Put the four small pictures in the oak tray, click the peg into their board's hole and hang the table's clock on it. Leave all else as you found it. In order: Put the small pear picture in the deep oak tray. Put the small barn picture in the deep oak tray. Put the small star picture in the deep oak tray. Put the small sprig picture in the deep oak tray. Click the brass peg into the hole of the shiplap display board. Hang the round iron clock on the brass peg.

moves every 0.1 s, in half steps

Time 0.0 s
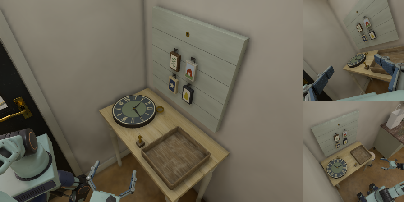C541 R459675353514506599596524485138e395601295

hold
B505499500
B518495500
B532491500
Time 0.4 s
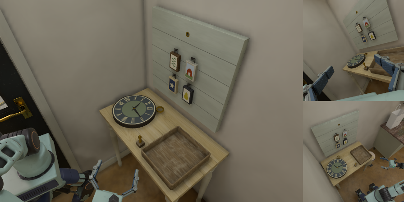C541 R463675354514506599596524485138e398601295

B539489500
B536490500
B523493500
hold
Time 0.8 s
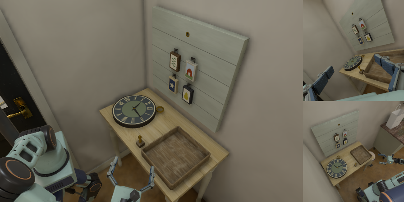C541 R477675357513506599596524486138e413601299

hold
hold
hold
hold
hold
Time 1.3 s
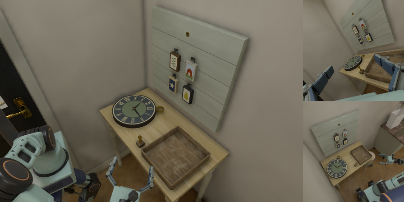C541 R476675357514506599596524485138e412601299

R507502514501504498460
R516502532502506496460
R530504554501512494460
R538506573501516494468
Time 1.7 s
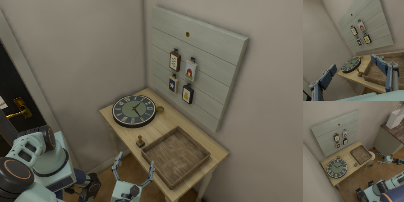C541 R479675364519505598596522481115e413601299

R544508585502518492500
R548508591502520490500
R551508595502522490500e520524494
R549508594502522490500
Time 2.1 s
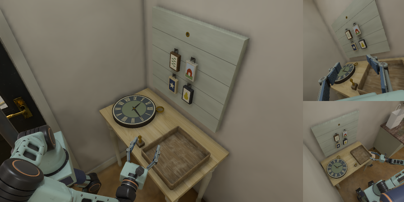C541 R489677383532502595593516468096e418604300

R549508594502522490500
R551508595502524490500
R551506593502524490500
R551506595504522491500
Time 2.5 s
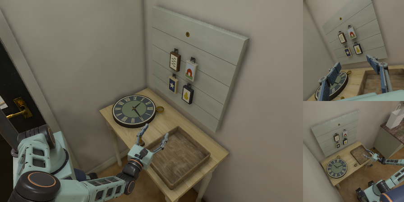C541 R500679403547496588588511454096e427615298

R551506595503522493500
R551508595502522492500
R549508594502522490500
R551508593502522490500
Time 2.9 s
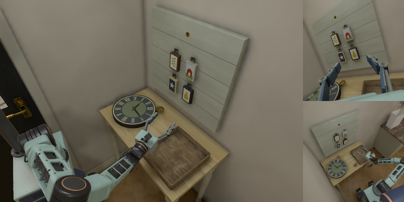C541 R510680423559491580581507441096e443630304

R551506595502524490500
R551508595502524490500
R551508595502524492500
R551506595502522492500
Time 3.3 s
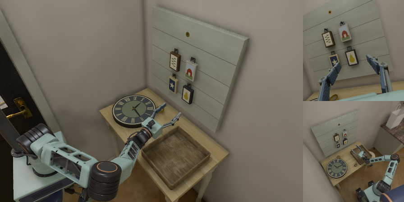C541 R521682444570485570571503429096e460641324

R547506588502522490500
R544506580504520491500
R533504562503516495500e525542574
R521500539502510496500
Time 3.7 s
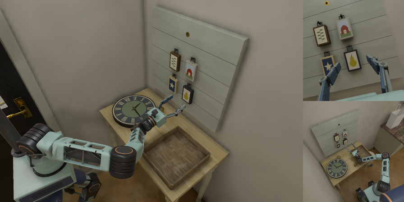C541 R529684461578480560561500421096e469651344

R512500517501506498500
hold
hold
hold
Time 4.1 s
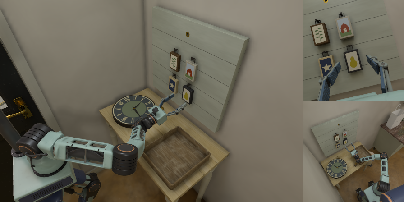C541 R531684463579479557559500419096e469653347

hold
R507502508
R516504517500498500500
R530508530500496500500
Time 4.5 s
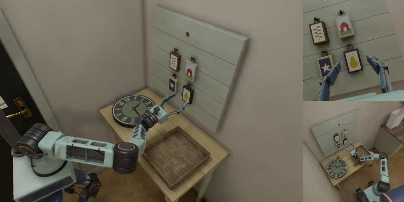C541 R534684466579479558559500420096e470653349

R539510538
R539510538498498499500
R535506534
R530502525
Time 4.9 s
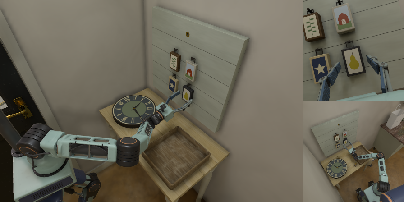C541 R542686473578479559561499420096e471655357

R522502519
R511500510
hold
hold
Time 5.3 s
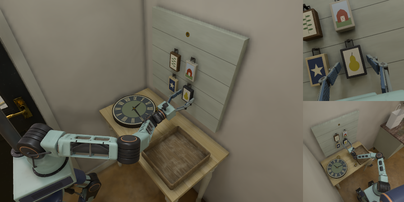C541 R544686475578479559561500420096e471656360

R500500500500498500460
R500500500500498500460
R501500498500500500460
R500500500500500500460
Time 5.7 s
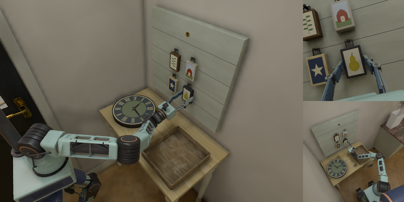C541 R544686475577479560561500421072e471655359

R500500500500500500460
R500500500500500500490
R500498500500500500490
R498490499500500500490
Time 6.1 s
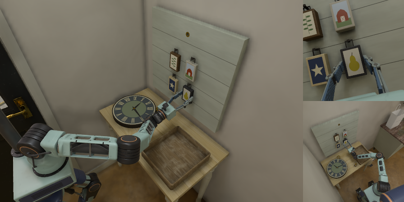C541 R544686475577479560561500421071e471655359

R494480495
R479482483
R465492470e496492465
R457502460498496504500e493490448
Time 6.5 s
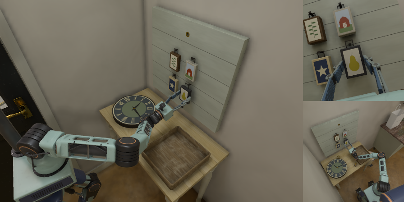C541 R539683471577480560561500421071e471652355

R458506454497492507500
R475512455493486514500
R495522460488482521500
R505526461486478524500
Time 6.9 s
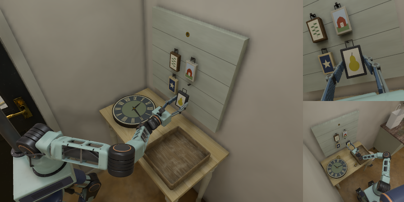C541 R534687461572493569570503428071e468645342

R507526461485476526500
R508526460485476526500e473466441
R507528457483478527500e473484441
R507530457483480527500e474498443
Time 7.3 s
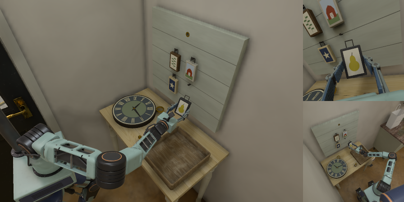C541 R536692453558515580580510441071e462638329

R508530455481482526500e474516443
R510534451478484527500
R510532450477486529500
R509534447476490528500
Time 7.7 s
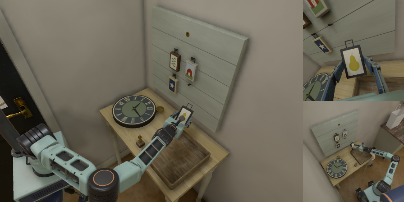C541 R538699442543538582583519448071e457646318

R509534447474492527500
R508532451472496527500
R508532451471498524500
R509532449467502522500
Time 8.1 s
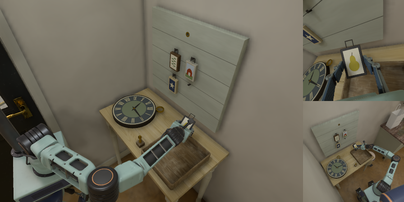C541 R539706431531561573581524446071e457644318

R509530449468504520500
R508526451466508520500
R510528451466510517500
R509526453466512515500
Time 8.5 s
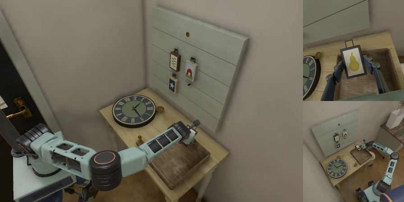C541 R541712420524581553574520436071e459633326

R508526455467512513500
R508524455465512512500
R509522458464514512500
R510522460467514509500
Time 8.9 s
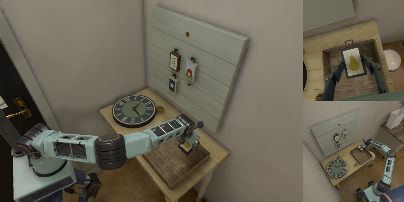C541 R543718411519594529566509426071e462625337

R506520463470512508500
R505514471477510507500
R504508482485508504500
R502504490493504501500
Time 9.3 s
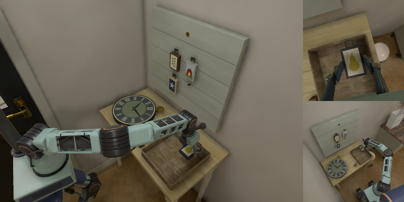C541 R544721405517598513561500421071e465624346

R499502497497500501500
hold
R500500500
R500500500
R498510504
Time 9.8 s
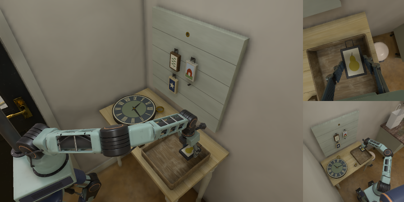C541 R544721405516598513561500421071e465624347

R497524507
R497544507
R498558504
R501558503
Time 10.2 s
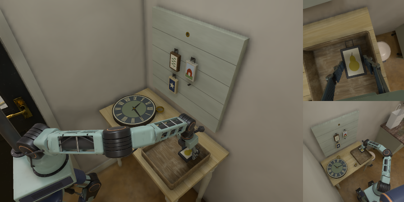C541 R543730406516598513561500421071e466628348

R500552500
R500534500501502498500
R500522500
R500510500
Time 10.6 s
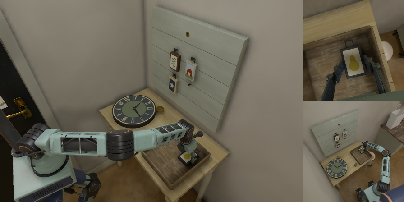C541 R543738406517598513560500420071e468632348

hold
hold
R498502499498500499514
R498498499
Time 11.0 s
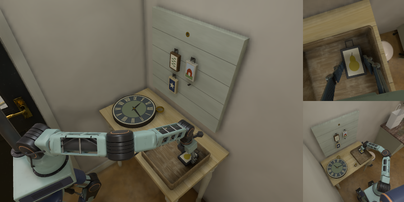C541 R543738406517598513560500420073e468633348

R500482500
R500462500
R500438500
R499420502501500498511
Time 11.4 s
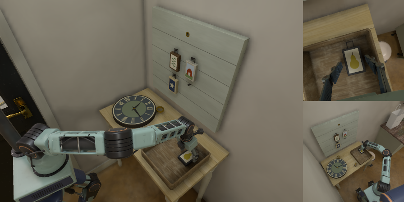C541 R543731406517598512560500420085e466628348

R498424510502502492500
R498436519501506485500
R498448528502510477500
R496452531503512470500
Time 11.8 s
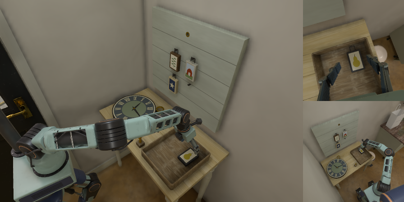C541 R543716410529595512556494418096e461615347

R495454535504512469500
R493454539505512467500
R492452540505512465500
R492450540507512466500
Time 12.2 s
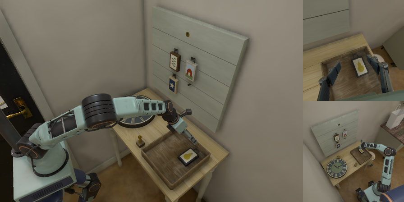C541 R542706417553584511546483413096e453598357

R492448540509510467500
R493450539509508467500
R493448543510508465500
R494446546512506466500
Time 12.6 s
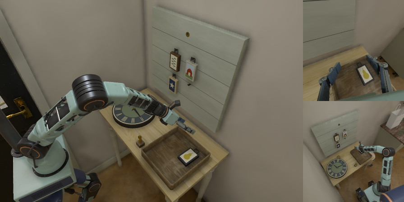C541 R540695426573567511535478409096e447590365

R494444546514504465500
R495442544516500466500
R494442546516498466500
R492442545518496466500
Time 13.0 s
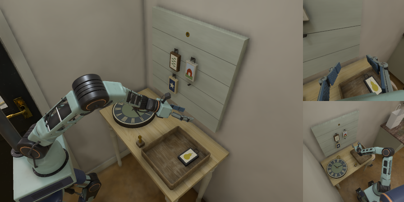C541 R539683436588545517528480406096e448591366

R491444547520492467500
R492446545519490469500
R493446543519488469500
R491448542520486472500
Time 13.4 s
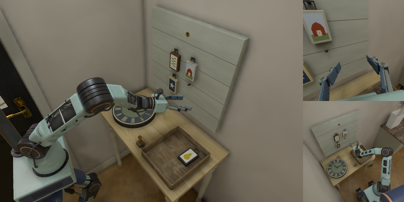C541 R537671446594521528531487406096e451594366

R492448540520484472500
R492450540519484474500
R492450540521482474500
R492452540520478476500
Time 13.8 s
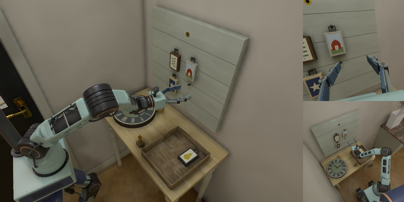C541 R535659455591497540540494409096e455599365

R494452537520478476500
R492454536520476476500
R491456538517476477500
R492460532516480481500
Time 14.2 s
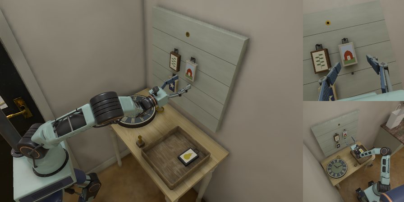C541 R534649463581476553554499416096e459605363

R493470523511484485500
R495482515507490490500
R498492508505494494500
hold
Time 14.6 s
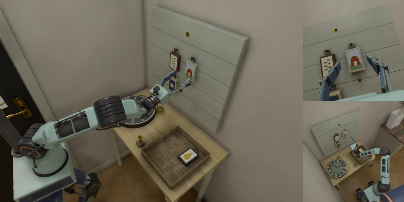C541 R532644466574466557561500421096e461609363

R500500500500500500500
hold
hold
R514500509
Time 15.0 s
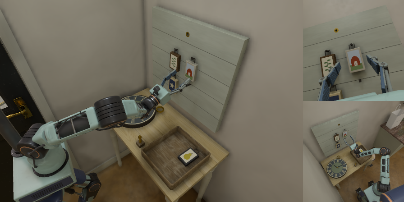C541 R532644466574466557561500421096e461609363

R529498518
R544500529e508516526
R551498533e510520531
R543498531
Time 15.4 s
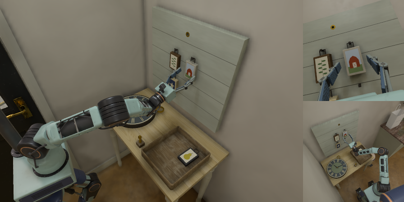C541 R541644472574466557561500421096e462612368

R531500523
R515500511
R505500504
hold
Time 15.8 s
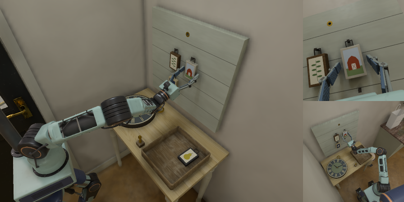C541 R545644475574466557561500421096e464615370

R500500500500502500460
R500500500500502500460
R500500500500500500460
R500500500500500500460
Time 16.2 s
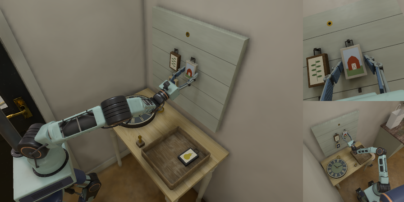C541 R545644475575466557561500420074e463615371

R500500500500500500460
R500500500500500500490
R500500500500500500490
R500500500500500500490
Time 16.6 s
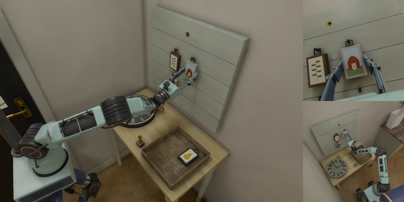C541 R545644475575466557561500420071e464615371

R498494499
R496482498
R489478490
R476486480
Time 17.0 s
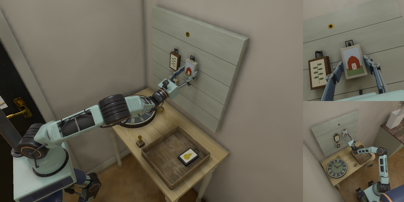C541 R543641474575466557561500420071e462612370

R463500467499500502500
R450510456496500505500
R455524455490500511500
R474540461487500518500
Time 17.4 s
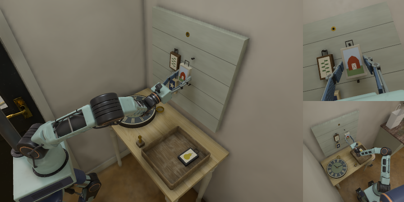C541 R534645465577474559561500420071e459605363

R489556468483500523500e476464480
R497564470478500527500
R497566468477500529500
R496564467477500529500
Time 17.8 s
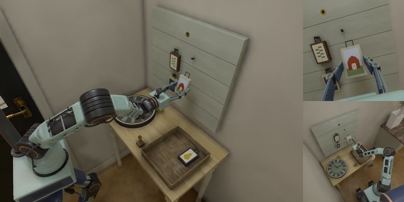C541 R533658458579499561561500421071e453598358

R495564469477502529500
R493564468477502529500
R494566466477500531500
R494566466477500531500
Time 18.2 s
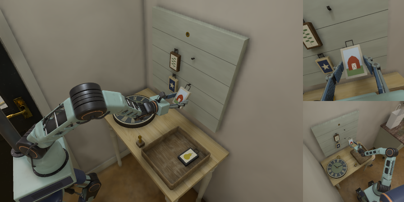C541 R532673451577526559561500421071e448591356

R496564467477500529500
R495562469477502529500
R494564466477502529500
R494566466477500529500
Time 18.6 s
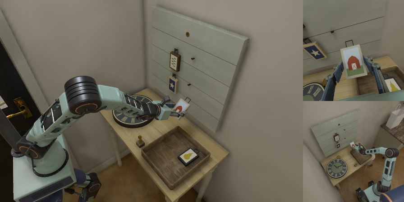C541 R530687444568551552561500420071e444587359

R494564466477500529500
R494564466477502531500
R493562468477502529500
R493562468477502529500
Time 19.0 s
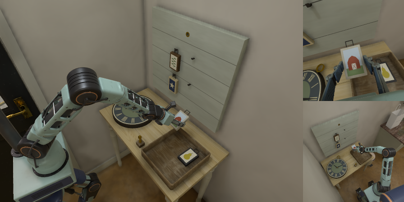C541 R529701437554573542561500420071e443586367

R492564465477500529500
R494562466476500528500
R494562466476502528500e509522570
R494556471479502526500e513528557
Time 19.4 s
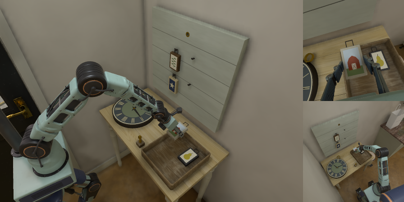C541 R527714430537589528560500420071e445589382

R493548472481500522500e516530545
R495534482486500516500
R497520488491502509500
hold
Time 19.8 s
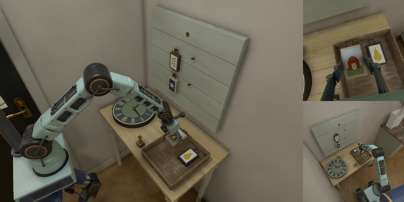C541 R526721427527594520560500420071e447594389

hold
hold
R503512499
R505526498
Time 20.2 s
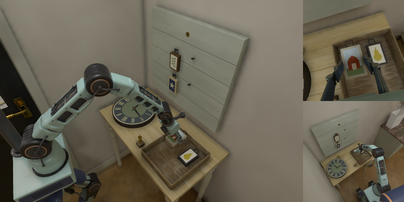C541 R527723427527594520560500420071e448595389

R505546498
R504558500
R503560499
R500550500500498500500
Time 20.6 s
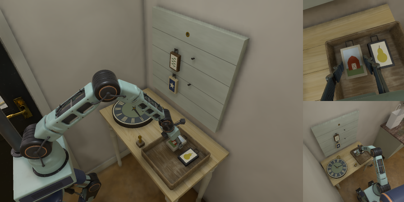C541 R527735426527594520560500420071e453602390

R500536500
R500524500503500499514
hold
R501496498500500500500
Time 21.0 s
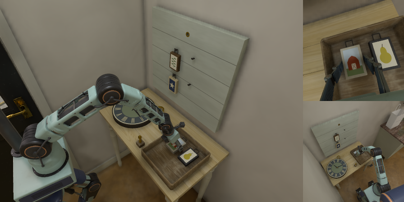C541 R527739426528594521561500420083e456605389

R499480502
R499464502
R498438499
R498420504501500498511
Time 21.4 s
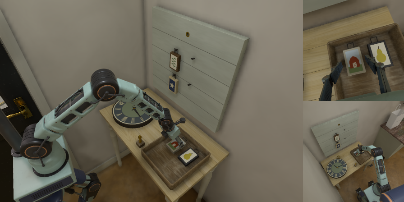C541 R527728427528594521561500420087e452600389

R496426518506500492500
R494446532511500485500
R491460547517500477500
R489468557522500473500
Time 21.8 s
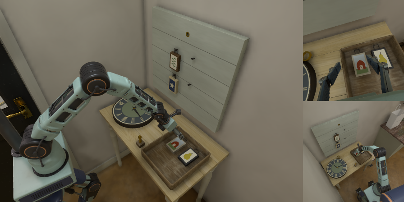C541 R526717435540587530561500420096e446591386

R487470560523498469500
R489468561523498469500e510500450
R489468561524500472500e516510461
R486468567525500470500e521518470
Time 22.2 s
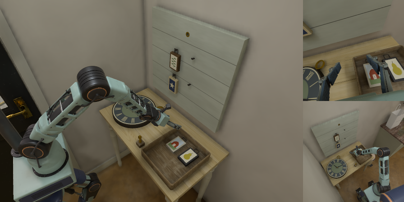C541 R523710448558569543560500420096e447591377

R488468563526498468500e525526481
R488466563526498468500e528530493
R485466564525498470500e529536505
R485468564523500469500
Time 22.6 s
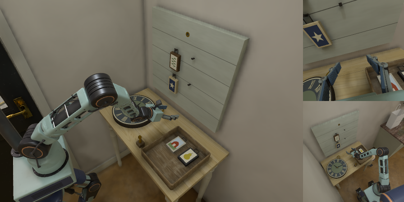C541 R520703461571546554561500421096e452596376

R486468562523500469500
R488466563525500470500
R489466561526498468500
R486466562524498467500
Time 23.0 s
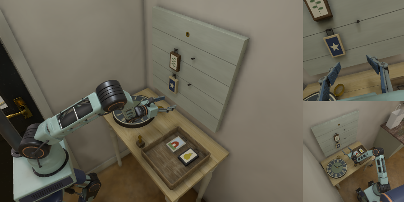C541 R518695474578518560561500421096e458607382

R486466562523500469500
R484466561523500469500
R486470558523500471500e509562555
R487472551522500473500e504558553
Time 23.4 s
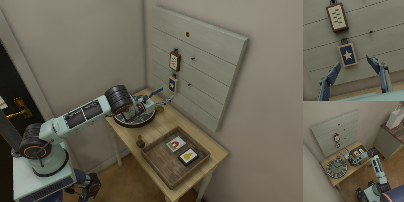C541 R515688487579491560561500420096e462620393

R490478540517498477500e501546540
R494484526511500485500
R499492513505500494500
R498498504
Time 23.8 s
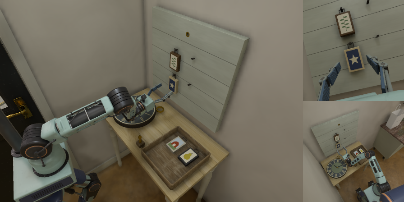C541 R513686492578479559561500421096e462628399

hold
hold
R513502510
R527502522
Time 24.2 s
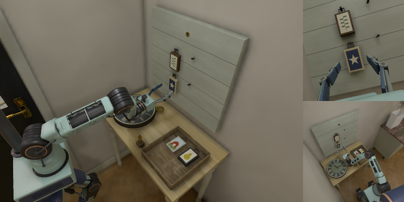C541 R515686493578479559561500421096e462628399

R542504533
R547504536
R543502531498500499500
R531500523
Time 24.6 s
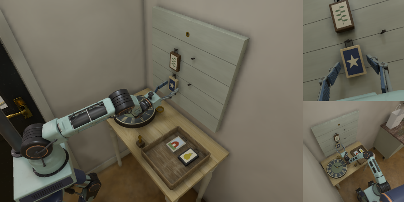C541 R524686500578479559561500420096e462632402

R514500513500500500500
R505500504
hold
R501500498500500500460
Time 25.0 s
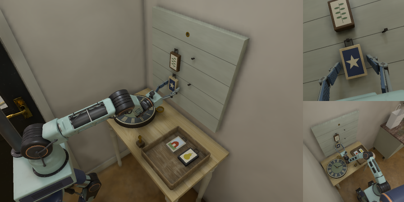C541 R526686501578479559561500420096e462634403

R500500500500500500460
R500500500500500500460
R500500500500500500460
R500500500500500500490
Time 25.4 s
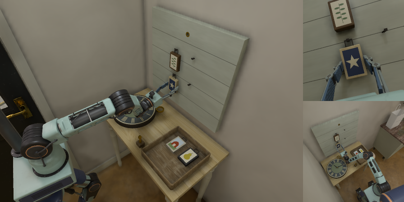C541 R525686501578479559561500420072e462634403

R502500501500500500490
R500498500500500500490
R500488500500500500490
R495478496
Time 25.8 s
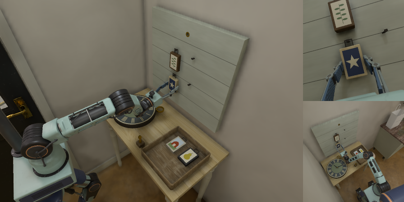C541 R525685501578479559561500420071e462633403

R483480485
R468494474
R457502455496500503500e500470482
R453510436494502508500e498456471
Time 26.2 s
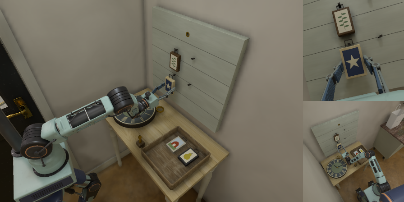C541 R518684494578482560561499421071e462627399

R469516421488504516500
R489526420481506522500
R501530414478506527500
R502532415478506527500
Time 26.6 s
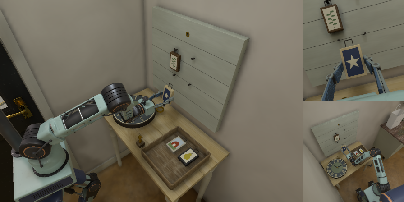C541 R515689476582503558558499418071e461614388

R503532413477504529500
R504532411477504529500
R504532411477504529500
R503532413476504528500e461436460
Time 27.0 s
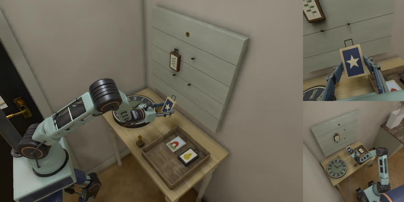C541 R516696457579530553556497417071e456601375

R502532410475504530500
R501530414477504529500
R502530410479502530500
R502530412479500530500
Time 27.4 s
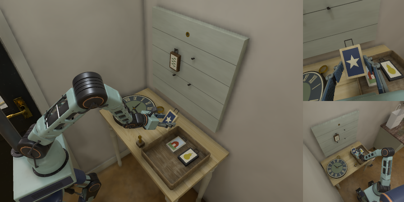C541 R516703438571555545556496417071e447589367

R502530412477500529500
R502530412477502531500
R502530412479502530500
R502530410479500530500
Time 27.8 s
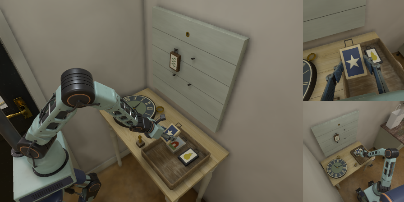C541 R516709419556575535557496418071e441583362

R502530412479498530500
R502530412478498532500
R499528413481500531500
R499528413481500531500
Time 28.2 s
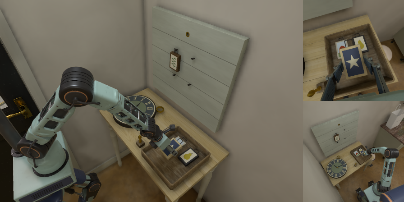C541 R516716400536590524559498419071e440583363

R500528416481498531500e519518511
R499526427483498527500e523522507
R499520442486498520500e522520506
R500512462490498513500e515514505
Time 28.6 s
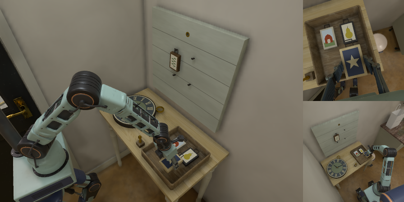C541 R516721386518597514561500421071e444587364

R500506482
hold
hold
hold
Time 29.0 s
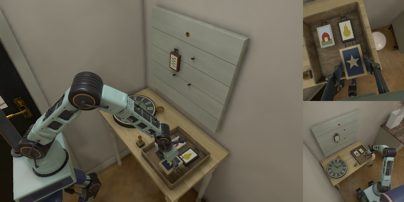C541 R516721385517598513561500421071e445588365

R505510504
R508524506
R507544503
R505558503
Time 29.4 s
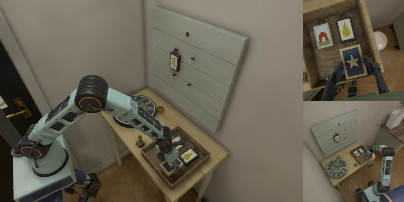C541 R518728386517598512561500421071e449591365

R504558502
R502550501500500500500
R499534502
R499524502500500500514
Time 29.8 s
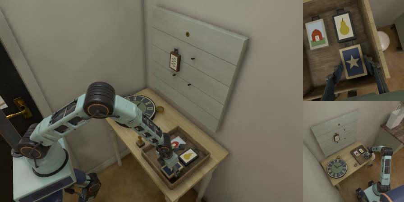C541 R518737386519597514561500421071e454598365

hold
R496508498
R498482499
R500464500
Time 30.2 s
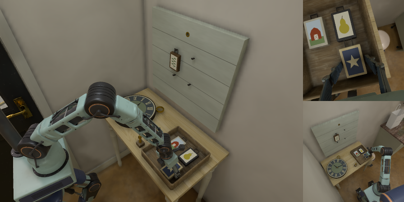C541 R518736386517598513561500421086e454598366

R500438500
R498420504502500501511
R499418522509498495500e457454478
R498430541518494491500
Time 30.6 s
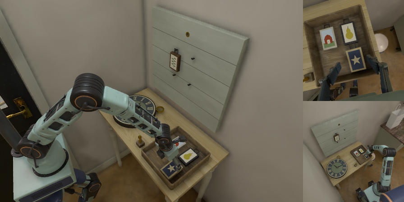C541 R518720389519597517562502421097e446589364

R498442556524492487500
R496446569528492482500
R496450575529492481500
R496448578530492479500
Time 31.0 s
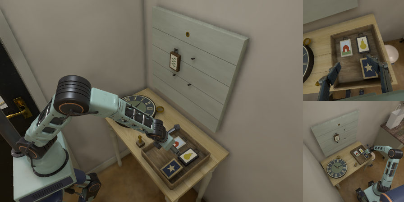C541 R517709404530588537567508426096e440584354

R498448579530492479500
R498448579531492477500
R497448576531494477500
R498444579531496477500
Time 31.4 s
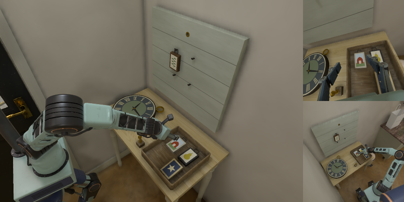C541 R516697420542572555572511431097e438587339

R497444581530496474500
R497444582530496474500
R497444581528498473500e532576442
R498442579528500473500e538576462
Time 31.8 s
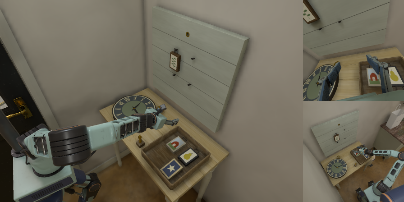C541 R516684438553551568575510434096e442600325

R497442582528502473500
R496444578526504473500
R496444580527504471500
R495442582525504470500
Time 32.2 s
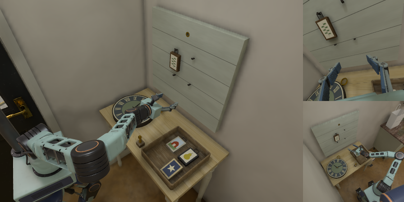C541 R515671455563525573574508434096e452616323

R496444578524506472500
R495446577524508472500e552568560
R495446577523510471500e549562574
R495446577520510472500e544560580
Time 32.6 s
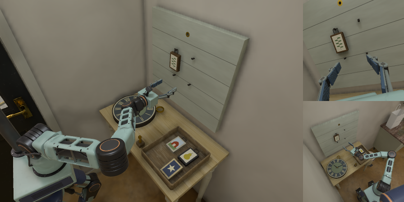C541 R515659471571499571571503429096e463630335

R496446575522512473500e539554591
R495446573522514473500
R494450568519514474500
R495452562518512475500
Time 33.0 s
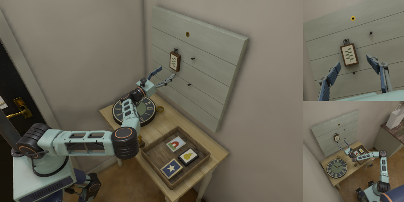C541 R514648486575475562564501423096e470640356

R497466545514508480500
R497478530509506486500
R498488514
hold
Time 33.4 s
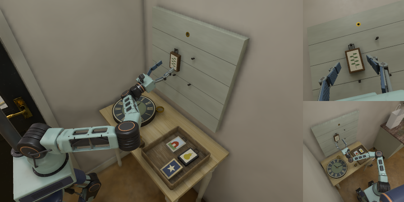C541 R513644492575466557561500420096e471644367

hold
hold
R513500510
R526500519
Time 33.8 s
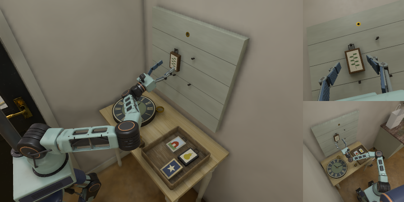C541 R515644493575466557561500421096e471644367

R540502528
R545500530501500498500
R541500530
R529502523
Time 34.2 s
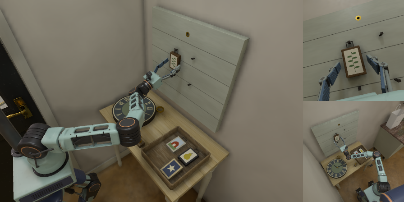C541 R524644499574465557561500420096e471646373

R515500511
R505500503
hold
R500500500499500502460
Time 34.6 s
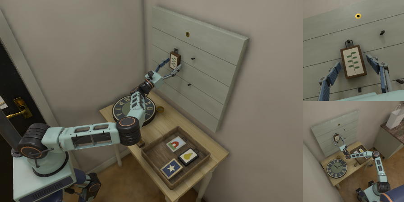C541 R525644500574465557561500421097e471646375

R500500500500500500460
R500500500500500500460
R500500500500500500460
R498498499500500500460
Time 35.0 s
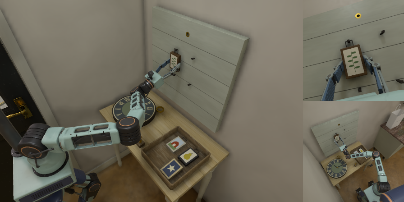C541 R525644500575466557561500421072e471646375

R498498499500500500490
R500498500500500500490
R500488500500500500490
R495480496
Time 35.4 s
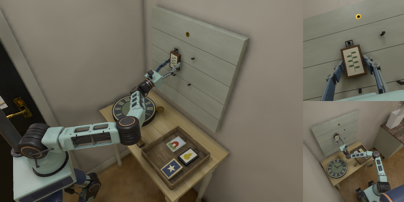C541 R525643500575466557561500421071e471645374

R481482484
R466492473
R454504456498504504500
R450518446495508506500
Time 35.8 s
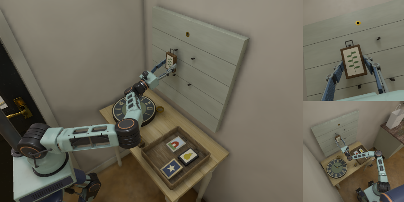C541 R517642493576468556559500420071e471643369

R463532443490512513500
R483544443485516517500
R493550444483520521500
R495554440482520525500
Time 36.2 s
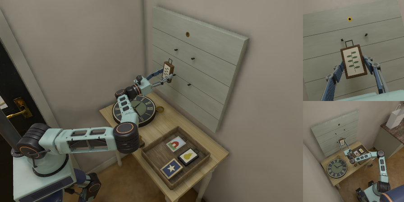C541 R513652481586485549550498413071e471641362

R494558438481520526500
R494560438481518526500
R494562438479518526500
R493562435479516526500
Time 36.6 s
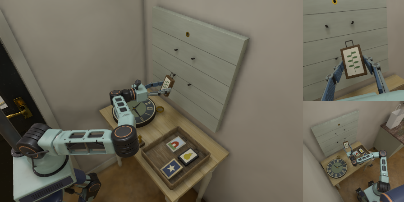C541 R511664467592509539539493408071e470639357

R491562434480512528500
R491564434481510531500
R491564430480510533500
R491566430481506531500
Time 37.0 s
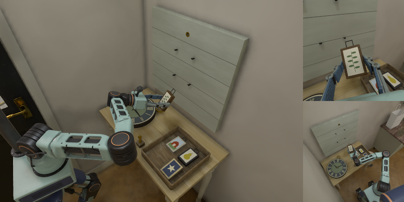C541 R509678452589535529535488407071e469639349

R491564434481502531500
R492564432483502532500
R490564431484500534500
R490564431484498534500
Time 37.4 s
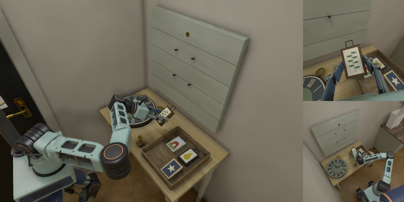C541 R506692437578558524539485409071e465638336

R489560433486494533500
R490560436486492533500e472506438
R490560436488492534500
R491558438491490533500
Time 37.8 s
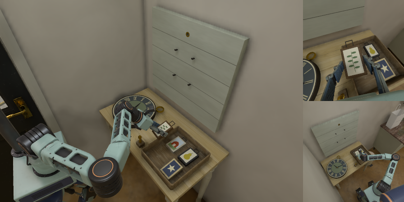C541 R504705424559578522548488413071e459639323

R490558438491488533500
R489556439491488533500e473514454
R491550445494488532500
R491546449495488529500
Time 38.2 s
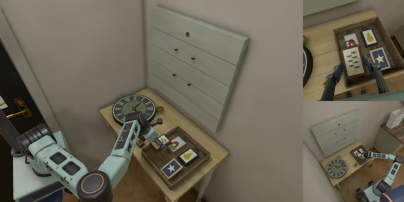C541 R502717411536590522558497418071e453641312

R494534462495492520500
R497522474496496514500
R497510488497498507500
hold
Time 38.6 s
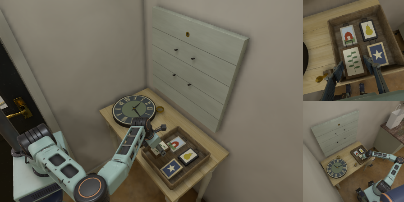C541 R501721407527594521561500421071e451642310

R500500500
hold
R500502500
R495510496
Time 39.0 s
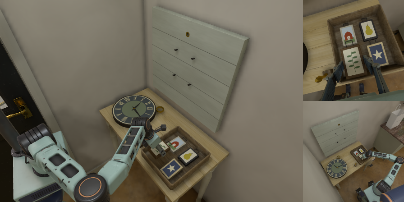C541 R501722407527594521561500421071e451642310

R491522491500498500500
R491540491e495528491
R494556495e501538498
R496560498e504534502
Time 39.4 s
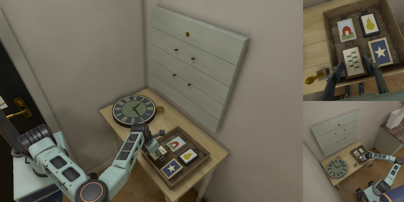C541 R499731405527594521561500421071e450647309

R498550499
R500536500
R501524498500500500514
R500510500
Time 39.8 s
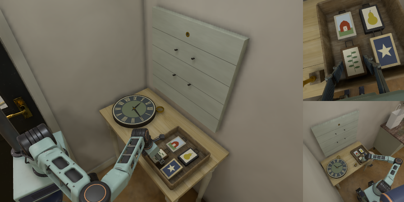C541 R499738405527594521561500421078e451651309

R500500500
R500484500e499498497
R500468500
R500446500
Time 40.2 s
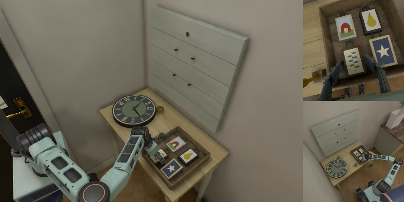C541 R499734405527594521561500421085e451650309

R500426500e494456495
R497414501e494454499
R496410503e492452498
R488426512e498458508
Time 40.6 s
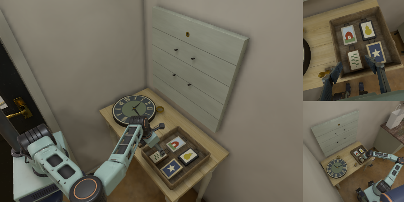C541 R499715405527594521561500421085e449640308

R473450525499500502500e505466513
R453472544e517474530
R436488556499502502500e526486539
R430494564499502502500e531484548
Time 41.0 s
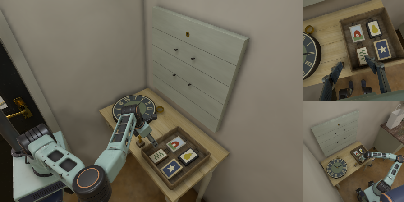C541 R488710415527594520561500421085e452634313

R426494567498500504500e534484558
R428494563e533486562
R436496556e528488557
R454496542499500502500e523494546
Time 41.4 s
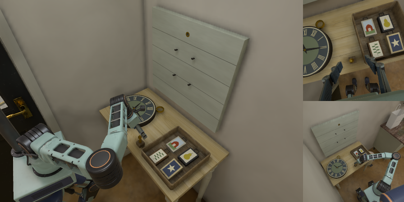C541 R473709428526595519561500421085e459631326

R470498526e514496531
R485500513
hold
hold
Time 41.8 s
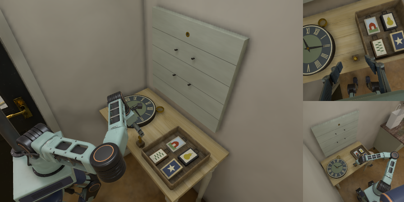C541 R471708430525595519561500420085e461630330

hold
R502504501497500505460
R504512502493500510500
R508524502488500516500
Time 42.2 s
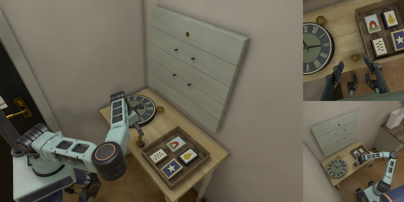C541 R471710431520597515561500421069e462631332

R512532499483500521500
R512534499482500525500
R511534501483500523500e520528542
R506538501486500516500
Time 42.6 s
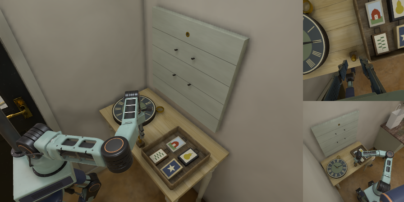C541 R473718431503600503561501421045e466635340

R504544500491500509500
R503540499496500505500
R500532500
R500520500
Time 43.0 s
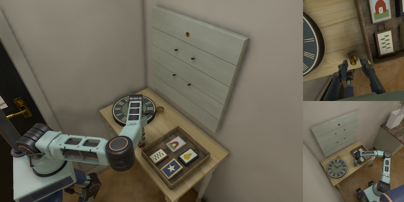C541 R473726431499600500561500421045e468639344

hold
hold
R500498500500500500460
R500498500500500500460
R500500500500500500460
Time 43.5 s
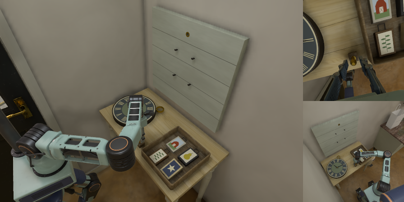C541 R473726431499600500561500421039e468639344

R500500500500500500462
hold
hold
R500498500
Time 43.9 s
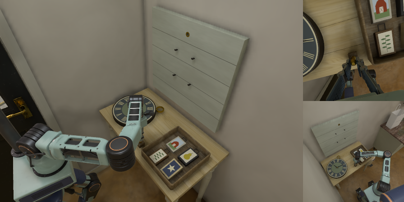C541 R473726431499600500561500421020e468639344

R500484500
R500466500
R500448500e494476493
R502434501501500498500e494474495
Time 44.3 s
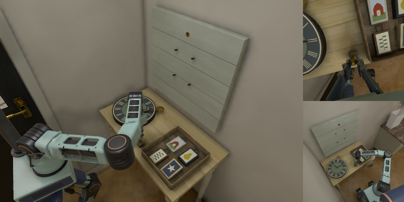C541 R474719431500600500561500421020e467636343

R507418508505500494500e489462486
R516404517510500487500e484452486
R524402524517500479500e482452483
R529406532519500474500e482458478
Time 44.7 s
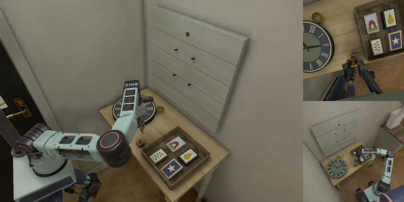C541 R477700434509599508561500421020e464627340

R532410535523500471500e481462480
R534408536523500469500e481466480
R534408536523500471500
R532410535523500471500
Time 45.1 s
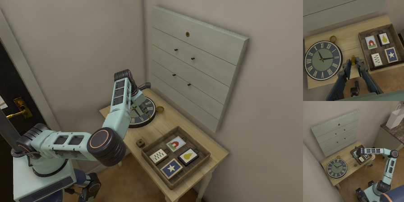C541 R484680441531592523561500420020e460619337

R534408536523500469500e484476483
R533408533523500469500e487484485
R535406534525498470500
R532408535523498471500
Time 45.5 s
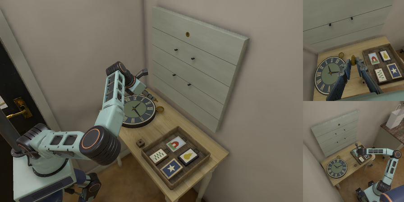C541 R492660449550578538561500421020e457614334

R532406535523500469500
R532406535523500469500e495490497
R533406533523500469500e498498499
R532406535525500470500e501500503
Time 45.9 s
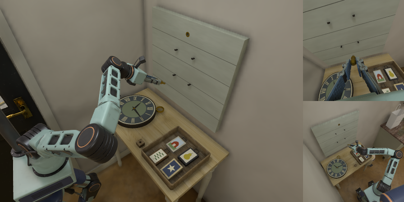C541 R499640456565557550561500421020e455611334

R532406535523500469500
R530408534523500469500
R531408532523498469500
R531408532523498469500e512512517
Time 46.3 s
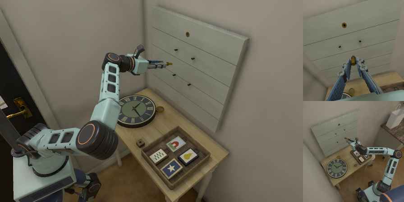C541 R506620464575532558561500421020e455610336

R533406533523500469500e518516524
R532410535523500471500
R534424536521500474500
R537444533516500481500
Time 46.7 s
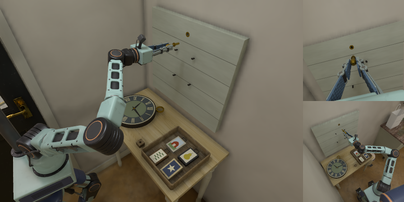C541 R513601471579507561561500421020e459613342

R537468530508500488500
R531488523
R516498512
hold
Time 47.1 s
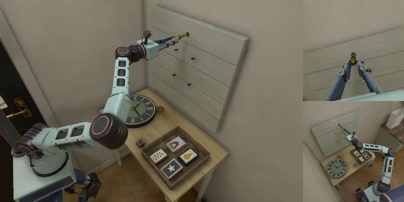C541 R520597476580500561561500420020e461614347

hold
hold
R500500500
R504498502
R508498506
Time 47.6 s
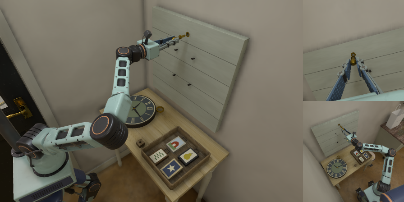C541 R520597476579501561561500421020e461614347

R510498507
R508500506
R509500504
R508500506
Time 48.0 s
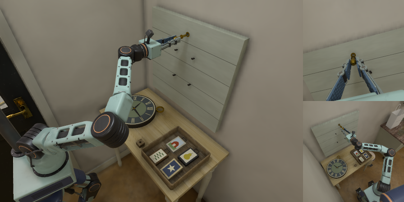C541 R523597478580501561561500420020e462614349

R508498506
R508498506
R508500506
R507500508
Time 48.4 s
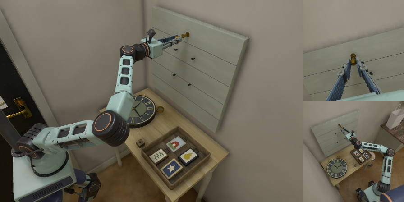C541 R524597479579501561561500421020e462615351

R510500507
R510500507
R508500506
R508500506
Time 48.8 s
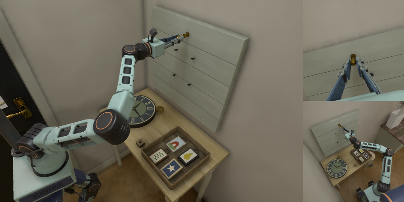C541 R526597481579501561561500421020e463615352

R508500506
R510500507
R512500508
R514502509
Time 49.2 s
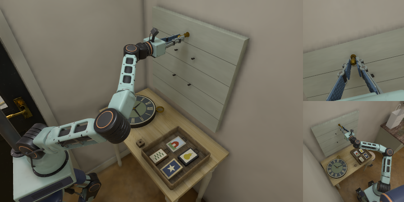C541 R528597482579501561561500421020e463615354

R512502508
R514504509
R516504512
R518504513
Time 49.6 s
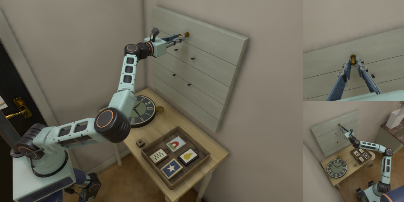C541 R528597483580501561561500420020e463615355

R522504515
R522504515
R520504514
R520504514
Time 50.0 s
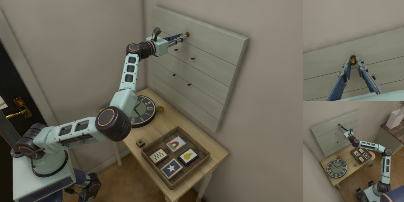C541 R530597484580500561561500420020e464616356

hold
hold
R507502503
R499500497
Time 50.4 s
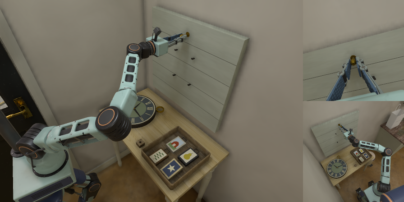C541 R530597484580500561561500420020e464616357

R497500496
hold
hold
R498498499
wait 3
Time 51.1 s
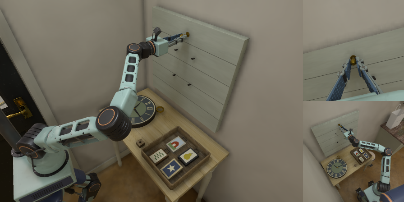C541 R530597484579501561561500421020e463615356

R499500497500500500525
hold
hold
hold
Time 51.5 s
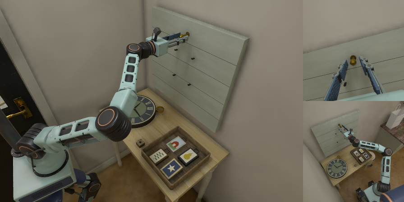C541 R530597484579500561561500421046e463615356

hold
hold
R495500497
R482500487
R464502472
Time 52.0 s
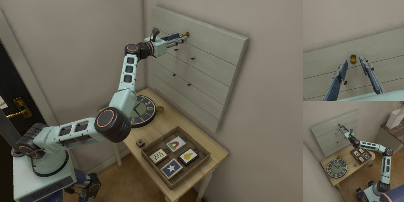C541 R528597482580500561561500420046e463615354

R448506460
R443518462500502504540
R453542478498506510540
R468568498495510515540
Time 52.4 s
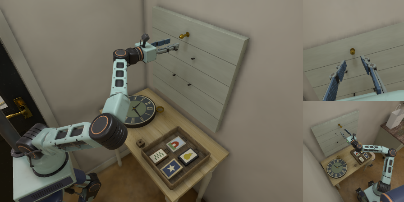C541 R517603475581504558558502419063e461614347

R479590517492514521534
R484604525492514523500e515512553
R485606526492514523500e517518559
R486610524493516525500e515520562
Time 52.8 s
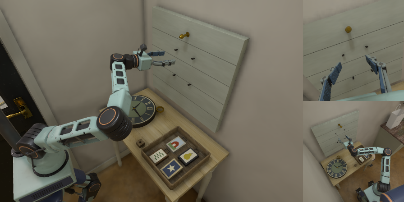C541 R513626480585521549549506413091e464616357

R486606524493516525500e512520563
R484610525493516525500e511526565
R486608524492514523500e510530564
R486606524492514523500e508534563
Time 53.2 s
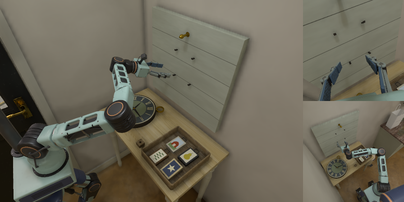C541 R510649486584539538537508408091e466622371

R484608524493514525500e506540567
R484606525493514525500
R484606524492514523500
R484608525492516523500
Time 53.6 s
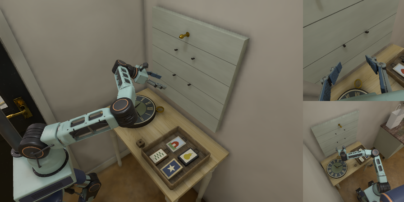C541 R506673491580555526526508404091e467630384

R484604524493516523500
R484608525493514525500e492556558
R484610525493514525500e490558555
R484608525493514523500e485554555
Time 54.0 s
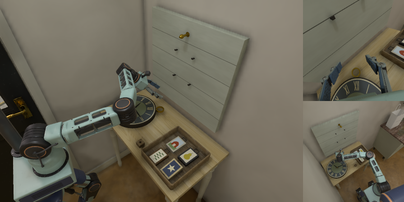C541 R503696497570570513513506401091e465641398

R484604524494514522500e481552559
R484604524493514523500e477552553
R484602524494512522500
R488584521494510517500
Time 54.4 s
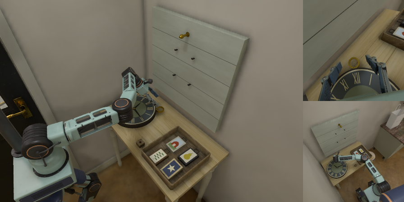C541 R499718502559581503502502400091e460652410

R491558515496508514500
R494538508498506510500
R496516503
R499504502
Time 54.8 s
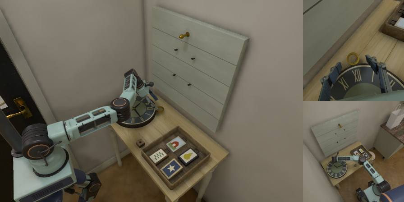C541 R498725503554584499498500400091e457657416

hold
hold
hold
R508514502500498500495
R516532503
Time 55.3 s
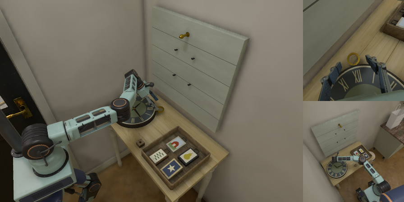C541 R499727503554584500499500400089e457657416

R524552505500496500500
R524562505501496498500
R517556501
R506542501500498500500
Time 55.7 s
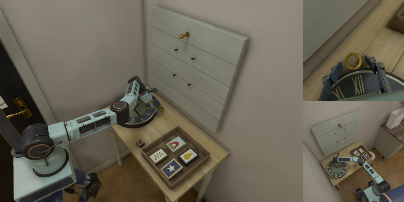C541 R503739504554584500500500400086e455663417

R500520500500498500500e497516501
R499506502e498512499
R499500502
R500502500500500500460
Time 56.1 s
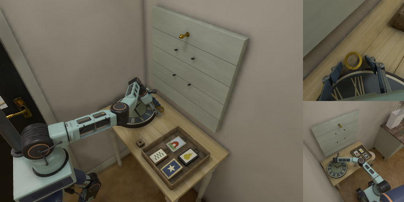C541 R503741504554584501501500400086e455665418

R500500500500500500460
R500500500500500500460
R500500500500500500460
R500500500500500500460
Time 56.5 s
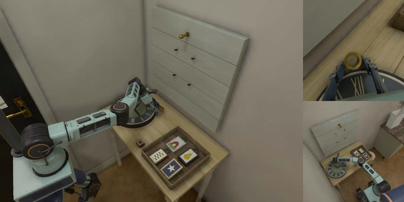C541 R503741504554584501501500400059e455665418

R500500500500500500490
R500498500500500500490
R498488499501500498490
R498474499
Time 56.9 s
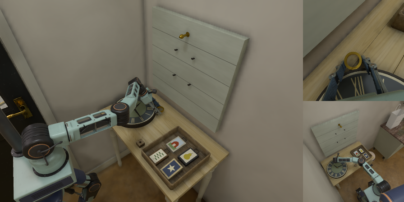C541 R503740504555583501501500400059e455665417

R500452500
R500436500500500496500
R498416499501500489500
R496408498500502482500
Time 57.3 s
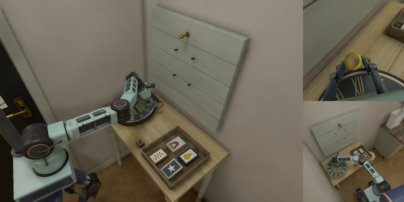C541 R503726504560580501501500400059e457659416

R498400499501500478500
R496404500499500478500
R496404498500502476500e498462504
R493402501500500471500
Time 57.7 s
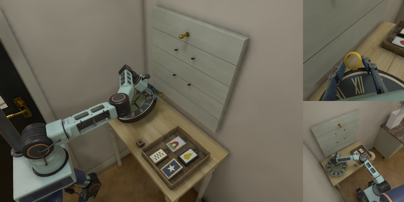C541 R502706504573568501501500400059e457649415

R492402503501500470500
R491406505500498467500
R491406509501496465500
R491410509501496465500
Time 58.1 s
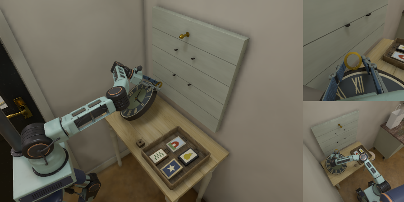C541 R500686506588548503504500400059e456640417

R489416510503494466500
R487422514503492466500
R485430513503490466500
R487438514503488466500
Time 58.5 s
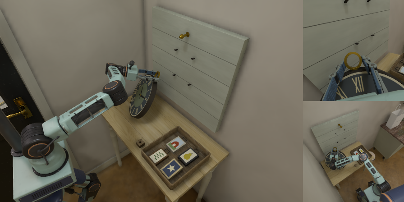C541 R498671508597524510511500401059e453633418

R486450511505488467500e497488496
R487458509505486467500e499494497
R488468507506486469500
R489474504505488471500
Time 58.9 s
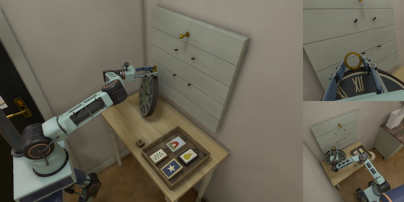C541 R495663510598499521521501402059e453631417

R488482501506486474500
R491484500505486476500
R495478496505488480500
R498470495505488485500
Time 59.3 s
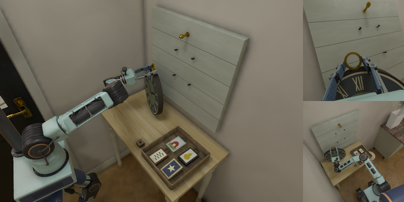C541 R494660510593482531531500405059e454630416

R501456489505486489500
R505446485502486492500
R514434476501488494500
R521424470503488495500
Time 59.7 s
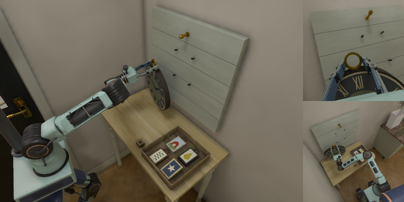C541 R496649507589478540541500409059e457622407

R529420463503486495500
R532422455502488496500
R533422454500488496500
R532420455500488496500
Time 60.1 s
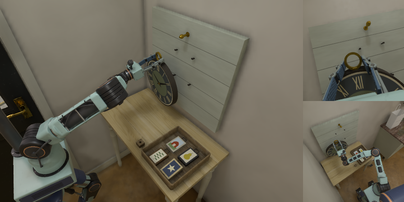C541 R503633498584477550551500414059e458609388

R533420454502490496500
R533422454501492498500
R532424455501492498500
R533422454502492496500
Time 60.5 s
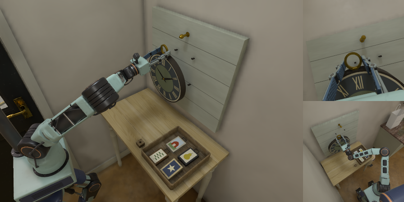C541 R510617488580477556558501418059e453597371

R532422455502494496500
R532424455502496496500
R528430460
R526438464502500496500
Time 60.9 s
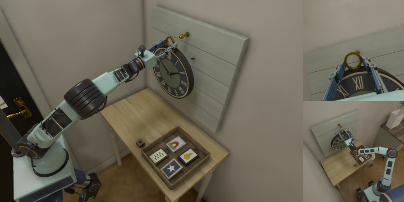C541 R517602479577477559561500421059e446589358

R520450472
R512462479
R505476489
hold
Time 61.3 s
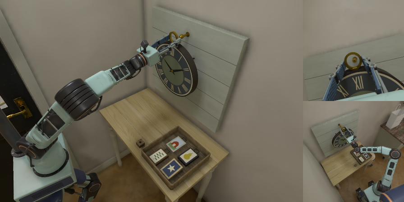C541 R519596476577476559561500421059e442586353

hold
R510500507497500501500
R520502514496498505500
R530502521495498506500
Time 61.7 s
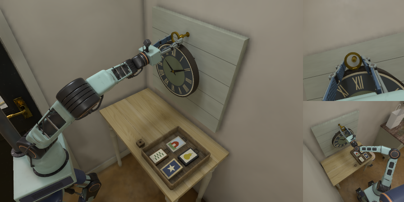C541 R523598478577480560561500421059e443586354

R535502525496498505500
R534498527497500501500
R533496524
R529496523
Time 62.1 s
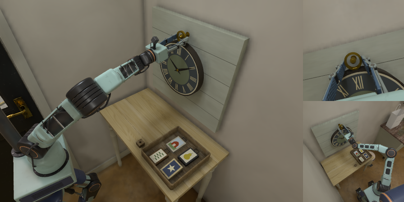C541 R530599484578483561561499421059e446590360

R526498521
R515506511
R503514504
R498516499
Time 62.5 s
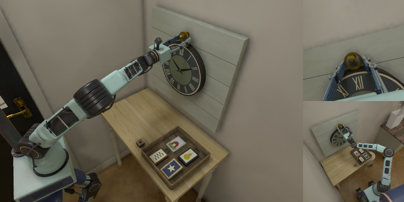C541 R533602487578483561561499421059e450593363

R498514499e504504500
R498506499
hold
hold
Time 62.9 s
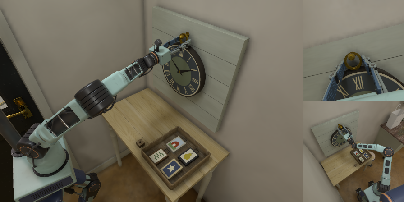C541 R533603486578483561561499421059e451594363

R500496500
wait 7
R500496500500500500521
R498498499
hold
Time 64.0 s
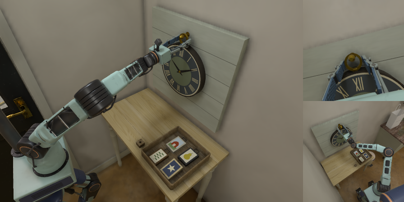C541 R533602486578482561561499421068e450593363

hold
R502506501500500500510
R492504494
R479502483
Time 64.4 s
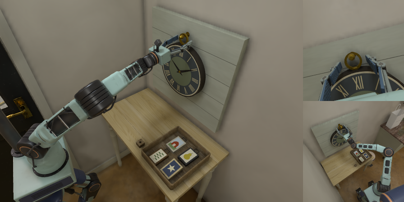C541 R533603486578482561561499421090e450593362

R458496467
R437492450499500502500
R425490443
R422490441
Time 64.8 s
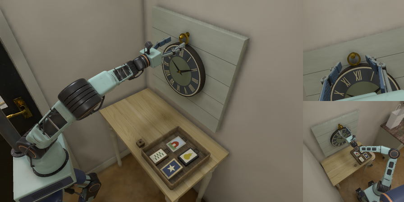C541 R520601477578483561562499421090e442586354

R435492450
R454494465
R474498481
R490500493
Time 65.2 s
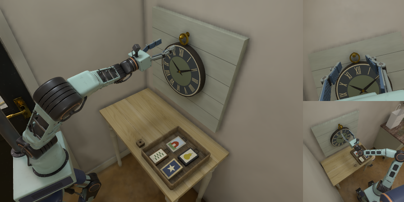C541 R510600468578483561561499421090e433580347

hold
hold
hold
hold
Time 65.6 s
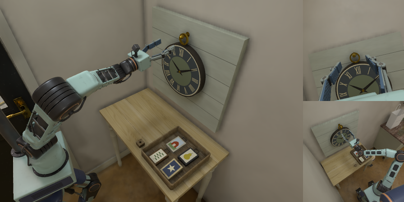C541 R510600468578483561561499421090e433580346

hold
hold
hold
hold
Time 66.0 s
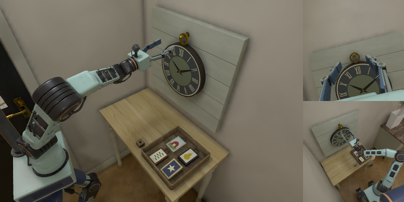C541 R510600468578483561561499421090e433580346

hold
hold
hold
hold
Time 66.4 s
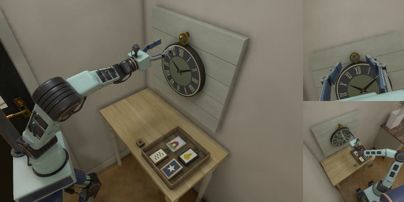C541 R510600468578483561561499421090e433580346

done
